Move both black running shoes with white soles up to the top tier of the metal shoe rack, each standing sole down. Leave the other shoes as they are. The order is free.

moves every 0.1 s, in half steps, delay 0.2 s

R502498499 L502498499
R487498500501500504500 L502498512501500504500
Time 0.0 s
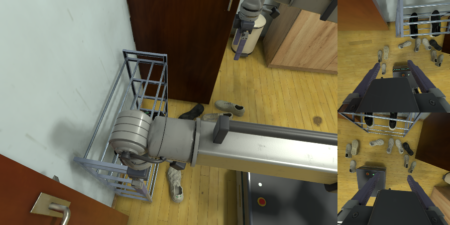C558 R568634405500600500516500599080e590572392 L486634284500600500516500599080e511572280

R466498500502500512500 L501498531502500512500
R439496500503500522500 L502496554503500522500
R416492501505500530500 L502492575505498530500
R403486503506500534500 L504486589506498534500
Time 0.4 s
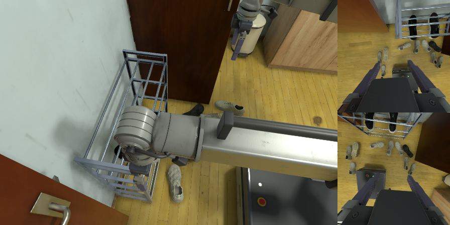C558 R564634405496600501516500599080e589572392 L486634288495600501516500599080e513572282

R394480502506500538500 L504482595506498538500
R392474502506500540500 L505476597506498538500
R392468502506500540500 L506470601506498540500
R392462502507500542500 L508464600506498540500
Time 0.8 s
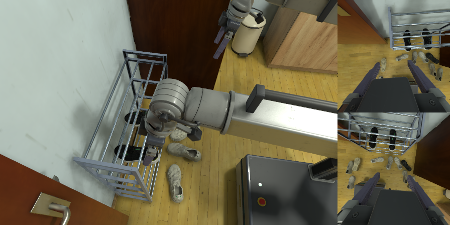C558 R545632405474596504516500599080e585572391 L487632305473596504515500599080e526572294

R396458501507498542500 L511458597506498540500
R399452500507498542500 L515452596506498540500
R401448499506500540500 L517448595506500540500
R410446499506500538500 L518446591506500538500
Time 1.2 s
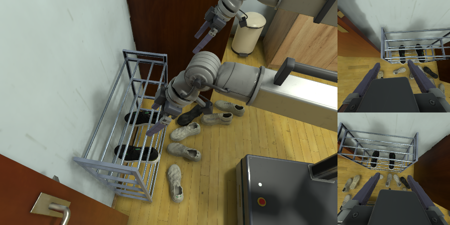C558 R525626406449586508516500599080e580572390 L488626324449586506513501599080e541572308

R420446498507500536500 L519446582505498536500
R434450497506500532500 L519452567505498530500
R451458498503500524500 L516460552503500524500
R470472499503500516500 L509474531502500514500
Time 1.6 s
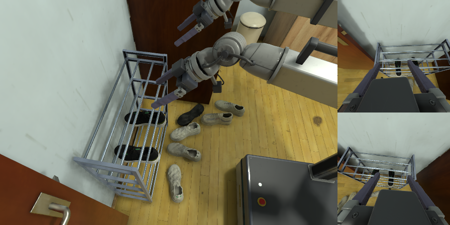C558 R508616406430571511516500599080e575572388 L492616341430571508512500599080e555572321

hold
L503494501501500502500
L502496499
hold
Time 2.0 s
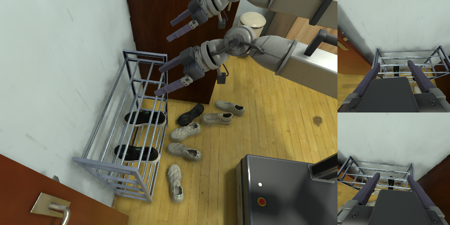C558 R502612406424564512516500599080e573572388 L493612347424564509512500599080e562572327

hold
hold
hold
R501496497 L501498497
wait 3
R499498498
R499502498 L499502498
R499510498e500512500 L499510498e499512498
R502520499e501522502 L501520497e499522498
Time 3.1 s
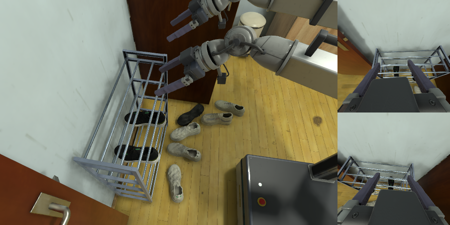C558 R502612405424564512516500599080e573572388 L493612347424564509512500599080e562572327

R502528499e501532502 L501528497e502532499
R502536499e500540500 L502536499e500540500
R501546497e498544501 L500546500e498544501
R499554498e496550501 L500554500e496550501
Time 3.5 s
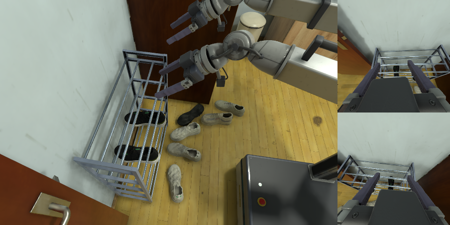C558 R502616406424564512516500599080e573577388 L493616346424564509512500599080e562577326

R499560498e494550502 L501560497e494550500
R500558500e494550502 L501558497e496550499
R502556499e498550501 L501556497e498550501
R502556499e498550501 L500556500e498550501
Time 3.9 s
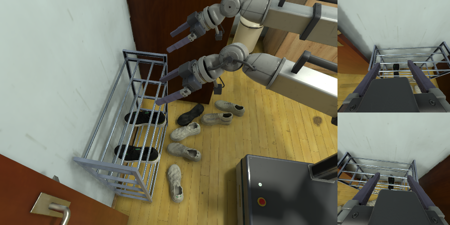C558 R502625405425565512516500599080e572584388 L493625347425565509512500599080e561584327

R501554497e500550500 L502554499e498550501
R501552497e500550500 L502552499e500550500
R501552497e500550500 L501552497e500550500
R502552499e498550501 L499552498e498550501
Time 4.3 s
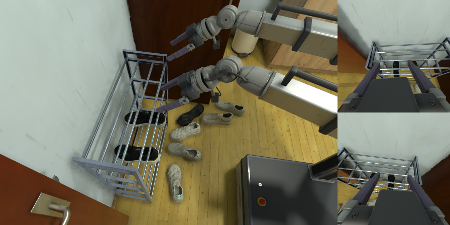C558 R502636406425566512516500599080e572594388 L493636347425566509512500599080e561594327

R500554500e498550501 L499554498e498550501
R500554500e498550501 L500554500e498550501
R499554498e498550501 L502554499e500550500
R501554497e498550501 L502554499e500550500
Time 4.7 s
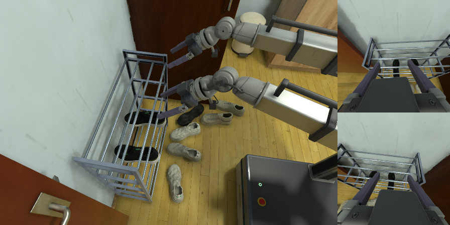C558 R503646405425565512516500599080e572604388 L493646346425565509512500599080e561604327

R501554497e498550501 L501554497e500550500
R502554499e500550500 L501554497e498550501
R500552500e499550503 L499554498e500550500
R500556500e498550501 L500556500e498550501
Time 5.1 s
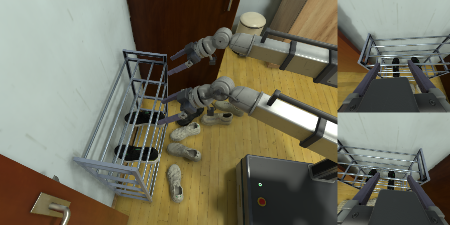C558 R502656405425565512516500599080e572614388 L493656346425566509512500599080e561614327

R500554500e498550501 L500554500e498550501
R501556497e498550501 L502554499e500550500
R501554497e500550500 L502554499e500550500
R501554497e500550500 L502554499e500550500
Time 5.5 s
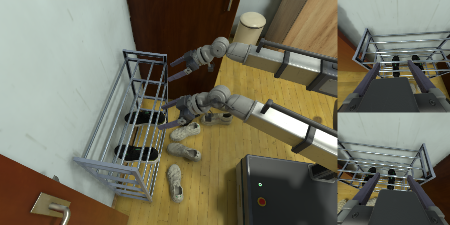C558 R502666406426566512516500599080e572624388 L493666346425566509512500599080e561624327

R500554500e500550500 L499554498e500550500
R500554500e499550503 L499554498e500550500
R500552500e501550502 L499552498e500550500
R502550499e502550499 L502552499e502550499
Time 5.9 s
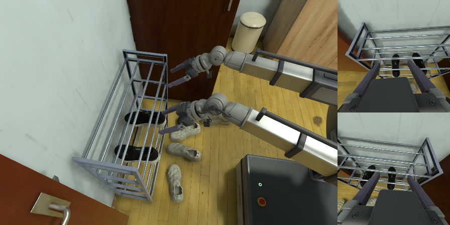C558 R502677405425566512516500599080e572637388 L493677346425566509512500599080e561637327

R502546499e504550499 L502546499e504550499
R502538499e506546498 L502538499e506546498
R499528498e502534499 L500526500e504534499
R499516498e500520500 L500516500e502520499
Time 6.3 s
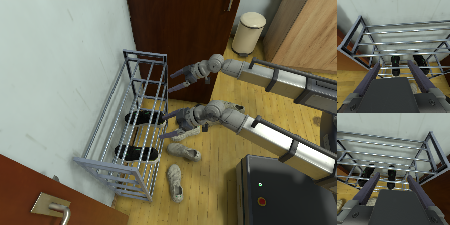C558 R503685406425565512516500599080e573644388 L493685346425565509512500599080e561644327

hold
hold
hold
hold
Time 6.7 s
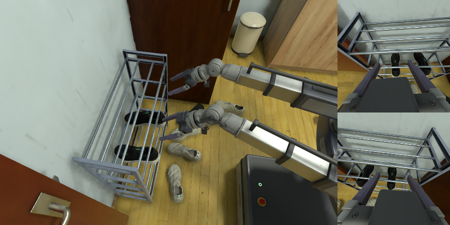C558 R502690405424564512516500599080e573649388 L493690346424564509512500599080e562649327

R502498499
R502502499 L502502499
R502508499e501510502 L502508499e502510499
R500518500e500520500 L502518499e502520499
R500526500e500530500 L499526498e500530500
R500536500e500538500 L499536498e500538500
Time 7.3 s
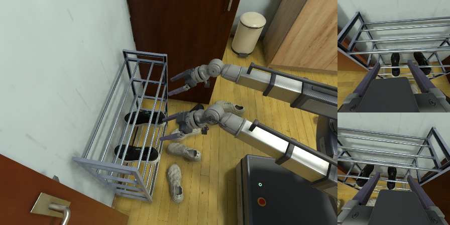C558 R503691405424564512516500599080e573651388 L493691346424564509512500599080e562651327

R501544497e500544500 L499544498e497544499
R501552497e498550501 L500552500e498550501
R499560498e494552502 L500560500e496552501
R500560500e494550502 L502560499e494550502
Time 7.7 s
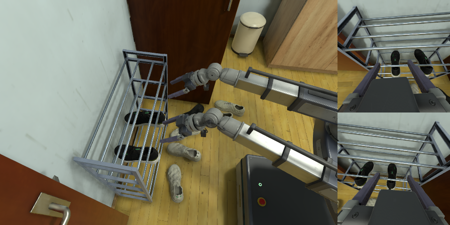C558 R503698405424564512516500599080e573659388 L493698346424564509512500599080e562659326

R500558500e496550501 L501558497e496550499
R502556499e498550501 L501556497e497550499
R502554499e498550501 L499554498e498550501
R499552498e500550500 L500554500e500550500
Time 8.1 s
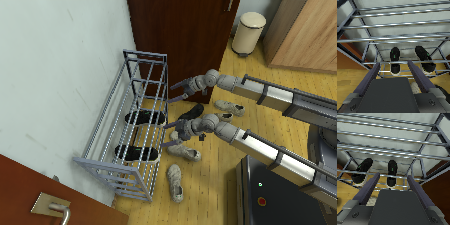C558 R502709405425566512516500599080e572669388 L493709346425566509512500599080e561669327

R499552498e500550500 L500552500e500550500
R499554498e498550501 L502552499e500550500
R502554499e500550500 L502554499e500550500
R502554499e500550500 L502554499e500550500
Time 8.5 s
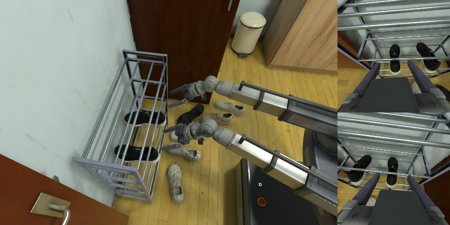C558 R502718405425565512516500599080e572677388 L493718346425566509512500599080e561677327

R500554500e500550500 L500554500e498550501
R500554500e498550501 L500554500e498550501
R500554500e498550501 L500554500e498550501
R502554499e500550500 L499554498e500550500
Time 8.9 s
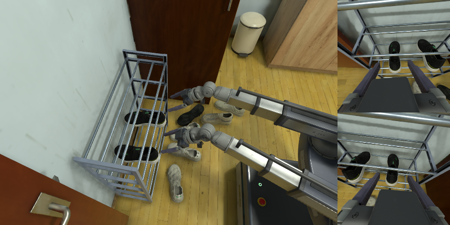C558 R503728405425565512516500599080e572687388 L493728346425566509512500599080e561687327

R502554499e500550500 L501554497e500550500
R500556500e498550501 L501556497e498550501
R499554498e498550501 L502554499e500550500
R499554498e498550501 L500554500e498550501
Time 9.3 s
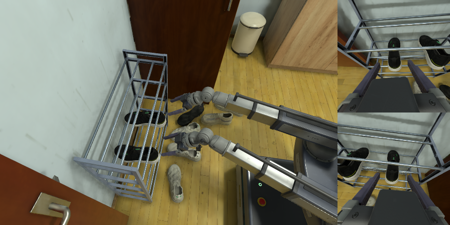C558 R503738405425565512516500599080e572697388 L493738346425566509512500599080e561697327

R501554497e500550500 L500554500e498550501
R500554500e500550500 L500554500e498550501
R500554500e500550500 L500554500e500550500
R500552500e501550502 L500552500e500550500
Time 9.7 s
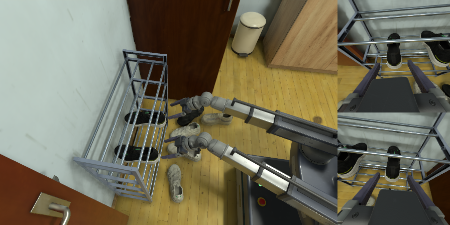C558 R502748405425566512516500599080e572707388 L493748346425566509512500599080e561707327

R502552499e500550500 L500552500e500550500
R502552499e500550500 L502552499e500550500
R500546500e502550499 L502546499e504550499
R500538500e504546501 L500538500e506546498
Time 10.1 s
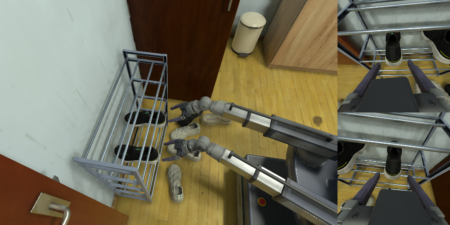C558 R503758405425565512516500599080e572717388 L493758346425565509512500599080e561717327

R500528500e504534499 L500528500e504534499
R500516500e502520499 L500516500e502520499
Re500508500 Le502508499
hold
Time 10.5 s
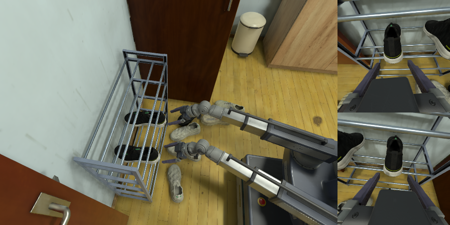C558 R503766405424564512516500599080e573726388 L493766346424564509512500599080e562726327

hold
R484498501 L481498500
R463498501500498500500 L461498502500502500500
R440498504 L435498506500504500500
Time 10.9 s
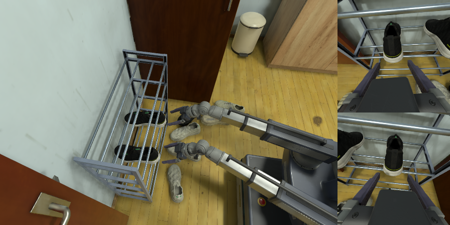C558 R502767406424564512516500599080e572726388 L493767346424564509512500599080e561726327

R428498505500496500500 L422498505500506500500
R421498510 L414498508502506499500
R425498509 L421498510501506502500
R440496508 L436496509501504502500
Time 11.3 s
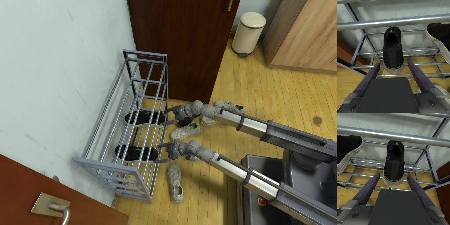C558 R491767406424564511514500599080e563726389 L481767347424564511515500599080e552726327

R456496505 L454496508
R476494503 L474496504500502500500
hold
R499496498
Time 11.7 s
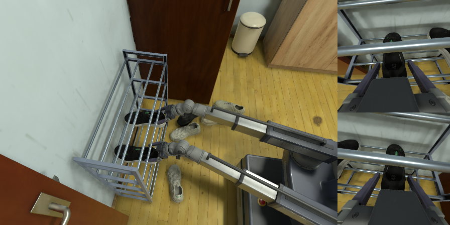C558 R480767408424564511514500599080e551727392 L469767349424564513517500598080e539727328

hold
hold
R500496500501498502460 L499498498500500500460
R500496500501498502460 L499498498500500500460
R500496500500500500460 L500498500500500500460
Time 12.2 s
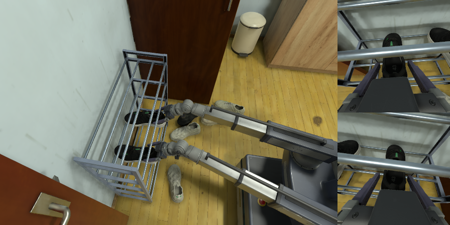C558 R479767408424564510514500599080e550726392 L469767349425564514518500598080e538726328

R502498499
L502496499501500502460
L502496499501500502490
L502496499501500502490
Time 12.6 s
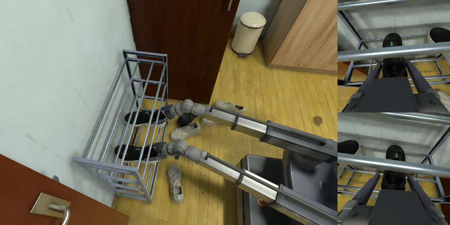C558 R479767408424564510513500599080e550726392 L468767349425564514518500598069e537726328

R500496500500500500460 L500498500500500500490
R500496500500500500490
R500496500500500500490
R504492499499500504490 L504492499501500504500
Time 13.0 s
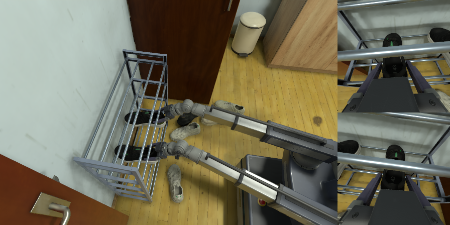C558 R479767408424564510513500599069e550726392 L469767349425564514518500598069e537726328

R510486499500500508500 L510486497502500508500
R522480497501500510500 L522480495503500510500
R536480495501500510500 L534480494503500510500
R548482493 L544482493502500508500
R553486494501500504500 L548486492
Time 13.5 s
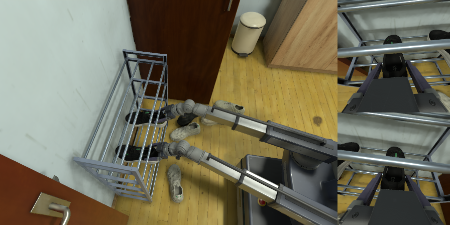C558 R481766408422562510513500599069e553727392 L470766349423562514518500598069e540727328

R544494495 L541494491
R528500496501500497500 L528500496499500498500
R516506497501498496500 L514508498498500494500
R508512498500498492500 L506512500500500492500
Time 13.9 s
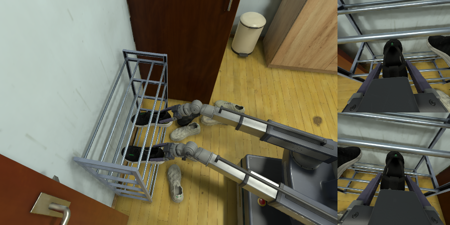C558 R490764407420559510513500599069e563726390 L478764348421559515518500598069e549726325

R504512499500500492511 L502512499500500492511
hold
R499502498499500498500
hold
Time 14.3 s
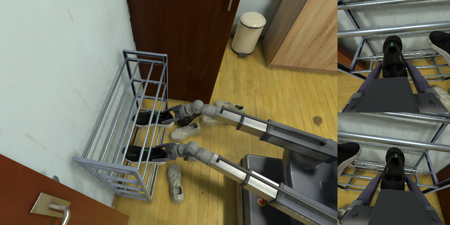C558 R492766407422562510513500599069e563726390 L480765347423562514518500598069e550726326

hold
hold
R500498500
L502498499
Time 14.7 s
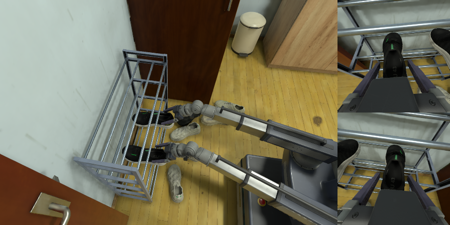C558 R492766406423563510513500599080e563727390 L480766347424563514518499598080e549727326

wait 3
R486498502 L486498502498500501500
R470500505 L470500503
R456502505501500497500 L458502507497500499500
R454502506 L456502507499500498500
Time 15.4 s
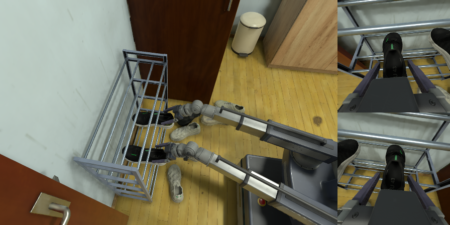C558 R491766407423563510513500599080e562727391 L480766347424563514518500598080e549727326

R458498505 L461500508
R466498504 L466498506
R480498502500502500500 L480498504500500500500
R492498500 L492498500
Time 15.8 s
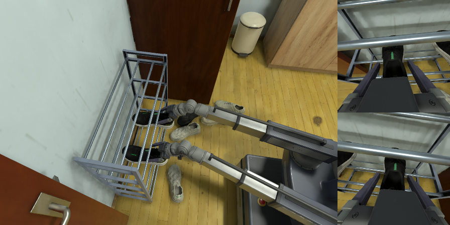C558 R482767408424564510513500599080e552727392 L471767349424564513518500598080e539727328

R499498498500500500500
R499496498500500500460 L501498497500500500460
R500496500500500500460 L500498500500500500460
R500496500500500500460 L500496500500500500460
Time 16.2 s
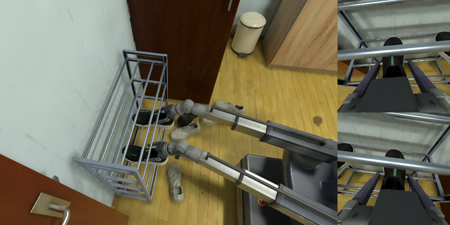C558 R480767408424564510513500599080e551727392 L469767349424564513518501598080e538727329

hold
hold
R502498499500500500460 L502498499500500500460
R501498497500500500460 L502498499500500500460
R502498499500500500490 L502498499500500500490
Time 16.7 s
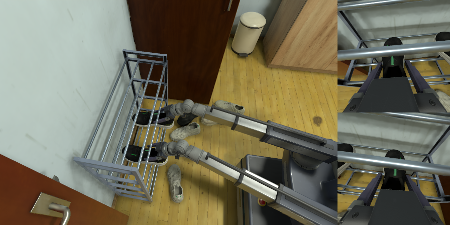C558 R480767408424564511513500599063e551727392 L469767349424564513518501598063e538727329

R502498499500500500490 L500498500500500500490
R500498500500500500490 L500498500500500500490
hold
R500498500502500499490
R500498500502500499490
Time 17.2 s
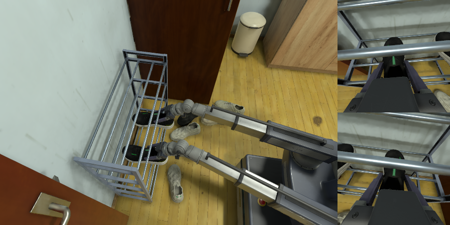C558 R480767408424564510513501599060e551727392 L469767349425564513518501598059e538727329

R500498500502500499490
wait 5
R504486501506500506500 L506484498502500508500
R512474498508500512500 L513474496504500513500
R536470493507496515500 L537470493505498515500
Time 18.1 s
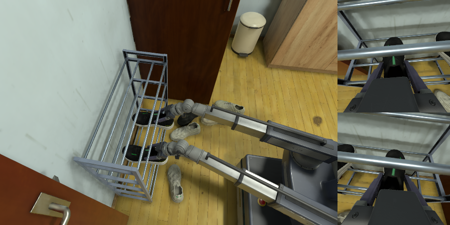C558 R480767408423563510513501599060e551727392 L469767349424563513518500598059e538727329

R561478487501494510500 L563478487503496510500
R591486482500490506500 L591486482500494506500
R609490479501488502500 L611492478499492503500
R619494478501486502500 L621494477501490502500
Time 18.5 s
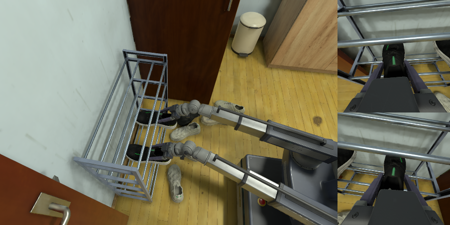C558 R488763407419558509511499599060e559727391 L477763348419558513516500599059e547727327

R621496477500486500500 L623496477502488499500
R623496477500486500500 L624496474500488500500
R618496476500486500500 L620496475500490500500
R614496477500488500500 L615496479500490500500
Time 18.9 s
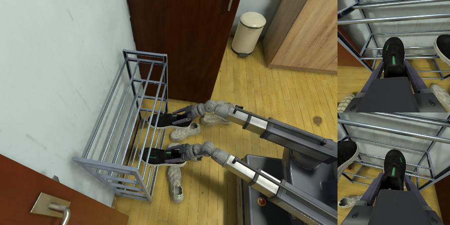C558 R510763402418557502502499600060e581727390 L500763343418557508509500600059e568727324

R605498480500488500500 L605496480500490500500
R583498485502490499500 L583498483500492500500
R559498488 L561498487
R531496492500496500500 L534498494500498500500
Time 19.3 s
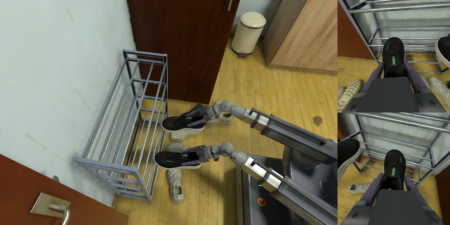C558 R533763398418558494492499600060e605727388 L523762339418557501502500600059e593727321

R513496496
hold
hold
hold
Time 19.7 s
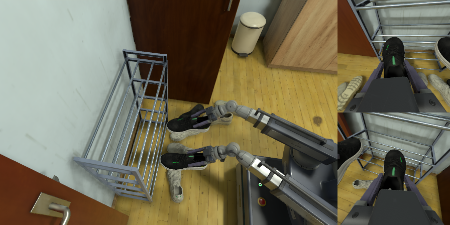C558 R537763397419558493490499600060e609727388 L527763338418557501501500600059e597727321

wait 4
R500494500
R500488500e500494500 L501490497e502494499
R500482500e500486500 L502482499e502486499
R500472500e500476500 L500472500e502476499
R500466500e502470499 L500466500e500470500
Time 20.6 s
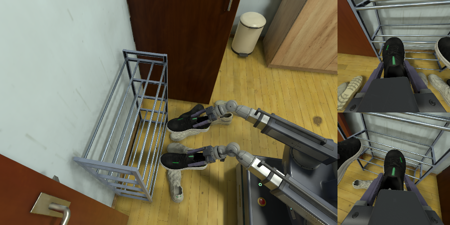C558 R537762397419557493490499600060e609726388 L527762338418557501501500600059e597726321

R500456500e502462499 L499458498e500462500
R501450497e502456499 L502452499e502456499
R501442497e504452499 L502444499e504452499
R499436498e506450498 L500436500e506450498
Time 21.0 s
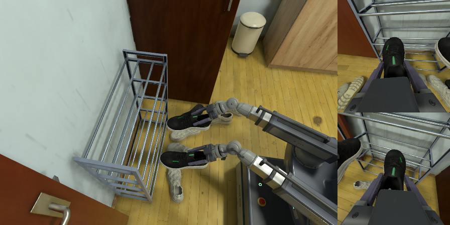C558 R537756397419558493490499600060e609721388 L527756338418557501501500600059e597721321

R500432500e506450500 L499432498e506450498
R500436500e504450499 L500436500e504450499
R502438499e504450499 L502440499e504450499
R500440500e502450499 L500442500e502450499
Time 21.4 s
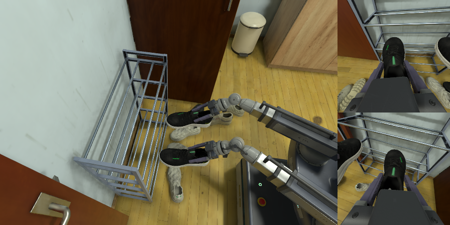C558 R537744397418556493490499600060e609708388 L527744338417556501501500600059e597708321

R502438499e504450499 L502440499e502450499
R500440500e502450499 L500440500e502450499
R501440497e502450499 L502440499e502450499
R499440498e501450497 L499440498e502450499
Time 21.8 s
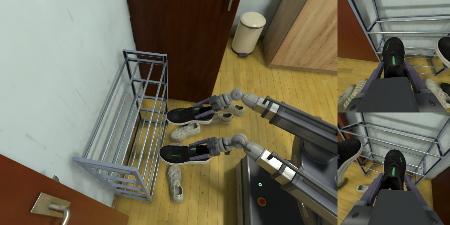C558 R537735397417556493490499600060e609701388 L527735338417556501501500600059e597701321

R501438497e502450499 L499440498e502450499
R500438500e502450499 L500440500e502450499
R500438500e502450499 L502440499e502450499
R500442500e500450500 L502442499e502450499
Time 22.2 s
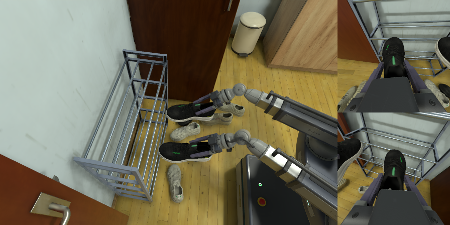C558 R537725397417556493490499600060e610691388 L527725338417556501501500600059e597691321

R502440499e502450499 L501442497e502450499
R501440497e502450499 L499442498e500450500
R499438498e502450499 L499440498e502450499
R500440500e502450499 L500440500e502450499
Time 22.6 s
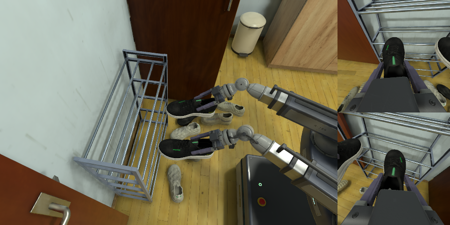C558 R537715397418556493490499600060e609681388 L527715338417556501501500600059e597681321

R500440500e502450499 L500440500e502450499
R502442499e502450499 L502442499e502450499
R501438497e504450499 L502440499e502450499
R501440497e502450499 L502442499e502450499
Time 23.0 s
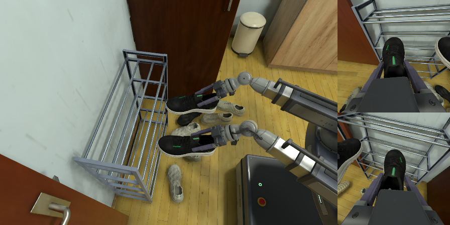C558 R537705397418556493490499600060e609671388 L527705338417556501501500600059e597671321

R500438500e502450499 L500440500e502450499
R500440500e502450499 L499440498e502450499
R500440500e502450499 L499440498e502450499
R501440497e502450499 L501442497e502450499
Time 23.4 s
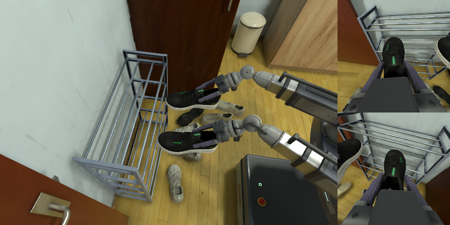C558 R537695397418556493490499600060e610661388 L527695338417556501501500600059e597661321

R501440497e501450497 L502442499e502450499
R501440497e502450499 L502440499e502450499
R500440500e502450499 L500442500e502450499
R500444500e500450500 L499446498e500450500
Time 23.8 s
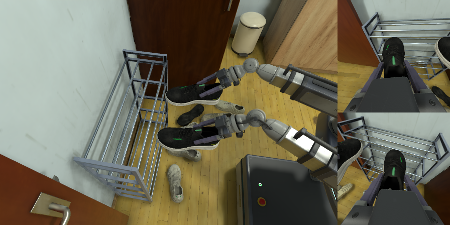C558 R537684397418556493490499600060e610648388 L527684338417556501501500600059e597648321

R500452500e497450499 L499452498e496450499
R501460497e497458499 L501460497e497458499
R501470497e499472498 L502470499e500472500
R502480499501500502500e502486499 L502482499e500486500
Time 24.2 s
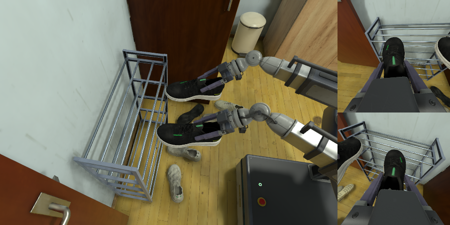C558 R537675397419558493490499600060e609639388 L527675338418557501501500600059e597639321

L500490500
R500494500
hold
hold
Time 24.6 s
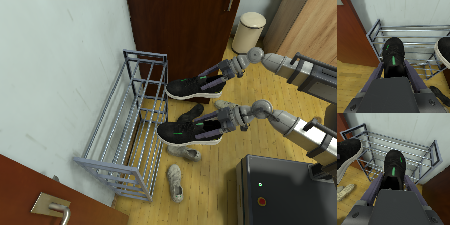C558 R537673397418557493490499600060e609637388 L527673338418557501501500600059e597637321

L501496497
hold
R491496499500502500500 L490496501
R467496502498504501500 L466496506502502499500
R440496508498508501500 L438496511502504499500
R410496515498510501500 L410496515500506500500
R395496518498512501500 L393496519501508502500
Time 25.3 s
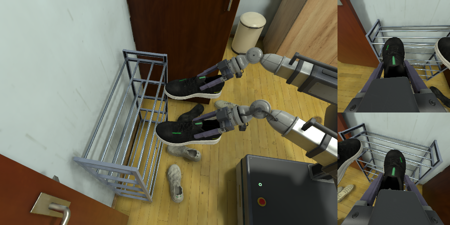C558 R533673398418557494492500600060e604637388 L523673339418557502502500600059e591637321

R383496522500512500500 L381496520501508502500
R379496523501514502500 L379496521501508502500
R379496523501514502500 L379496523501508502500
R379494521501514502500 L379496521501510502500
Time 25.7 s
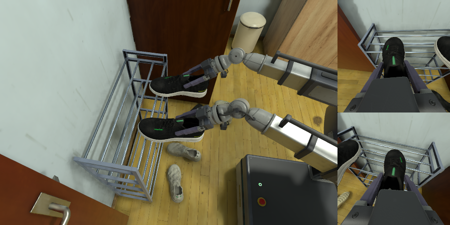C558 R516673401418558499499500600060e589637389 L505673342418557505506499600059e576637324

R379496521501514502500 L376496520501510502500
R381496520501514502500 L379496521501508502500
R381494522499514503500 L379496523499508503500
R393498521500512500500 L391498519500508500500
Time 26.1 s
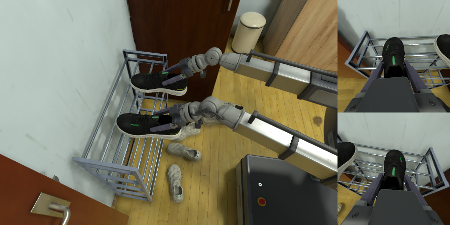C558 R492673405419558507509500600060e566637391 L482673347419557510512499599059e554637327

R413502517499510496500 L410502515499506496500
R438508509500506492500 L438508509500504492500
R466516504498502488500 L466516506498502488500
R486516502499500490500 L488516502498500488500
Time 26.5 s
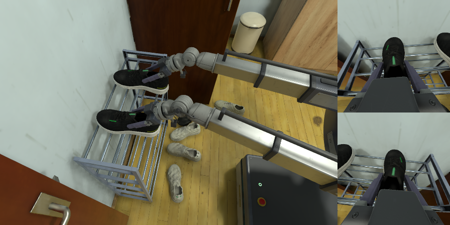C558 R469674410421559514518500598060e541637392 L458674351421559514517500598059e529637330

R498508501498500494500 L498508501498500494500
L501500497
hold
hold
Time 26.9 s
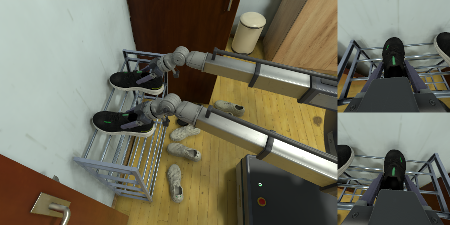C558 R466677411425564514518500598060e537637393 L455677352424564514518500598059e525637331

hold
hold
hold
R504496499
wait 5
R503498497 L502498499
R503502497 L502502499
R501504497 L502504499
R502504499 L504504499
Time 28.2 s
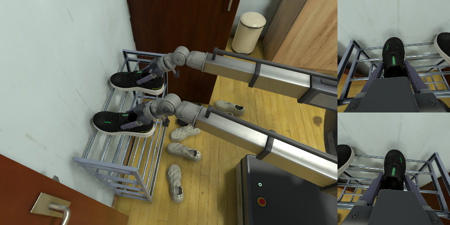C558 R466678411425564514518500598060e537638393 L455678352424564514518500598059e525638331

R502504499 L504504499
R502504499 L503504497
R502504499 L501504497
R502494499e500498500 L502494499e500498500
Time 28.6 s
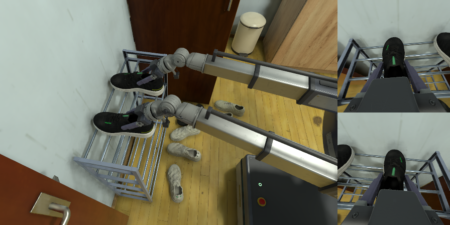C558 R466680411425564514518500598060e537639393 L455679352424564514518500598059e525639331

hold
hold
hold
hold
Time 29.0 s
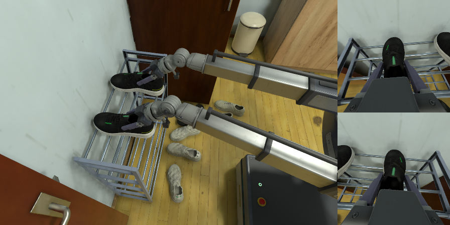C558 R466680411424564514518500598060e537639393 L455680352424564514518500598059e525639331

R501496497500500500520 L501494497500500500521
hold
hold
L502496499
hold
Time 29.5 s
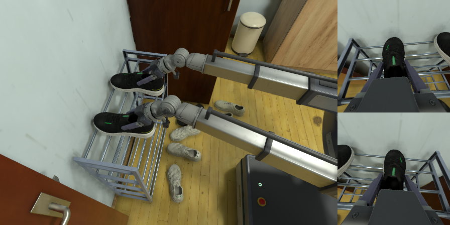C558 R466680411425564514518500598070e537639393 L455679352424564514518500598065e525639331

hold
R510496497 L510496497
R527496494 L528496496
R551496488 L552496492
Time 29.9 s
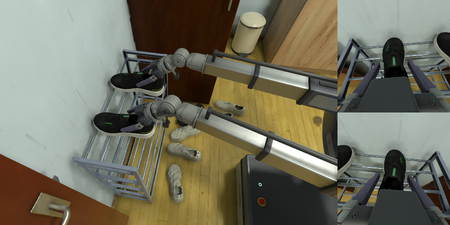C558 R466680411425564514518500598080e537639393 L455679352424564514518500598080e525639331

R575496485 L574496488
R591496482 L591496482
R601496481 L603496481
R607498479 L609496479
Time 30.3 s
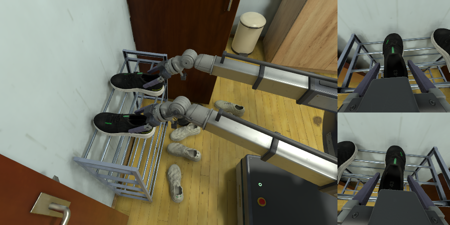C558 R476679408424564514518500598080e545639391 L465679350424564514518500598080e533639330

R609498479 L609498479
R607498479 L605498480
R597498482 L597498482
R583498485 L585498484
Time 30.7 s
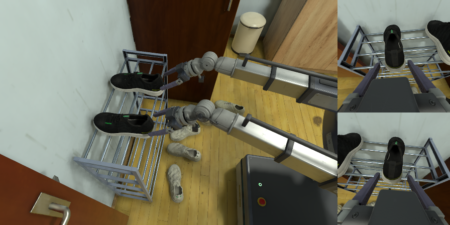C558 R499679404424564514518500598080e570639386 L488679346424564514518500598080e557639324

R565498488 L565498488
R545498490 L545498490
hold
R506498498 L508498498
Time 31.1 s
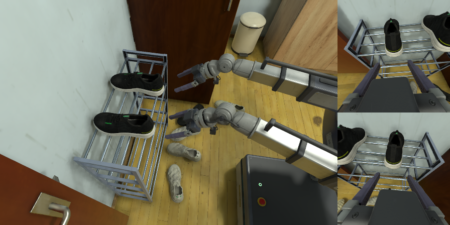C558 R513679402424564514518500598080e583639383 L502679343424564514518500598080e570639321

hold
hold
R501498497 L500498500
hold
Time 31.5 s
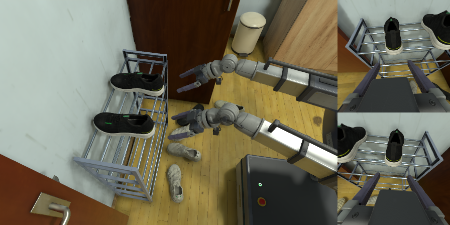C558 R513679402424564514518500598080e584639383 L503679343424564514518500598080e571639320

hold
R499498498 L500498500
hold
hold
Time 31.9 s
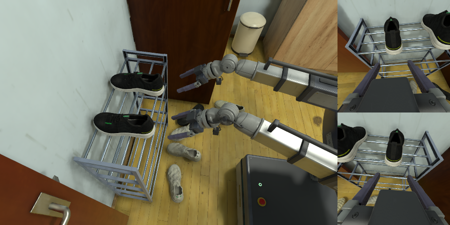C558 R514679402425564514518500598080e584639383 L503679343424564514518500598080e571639320

hold
hold
hold
hold
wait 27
done
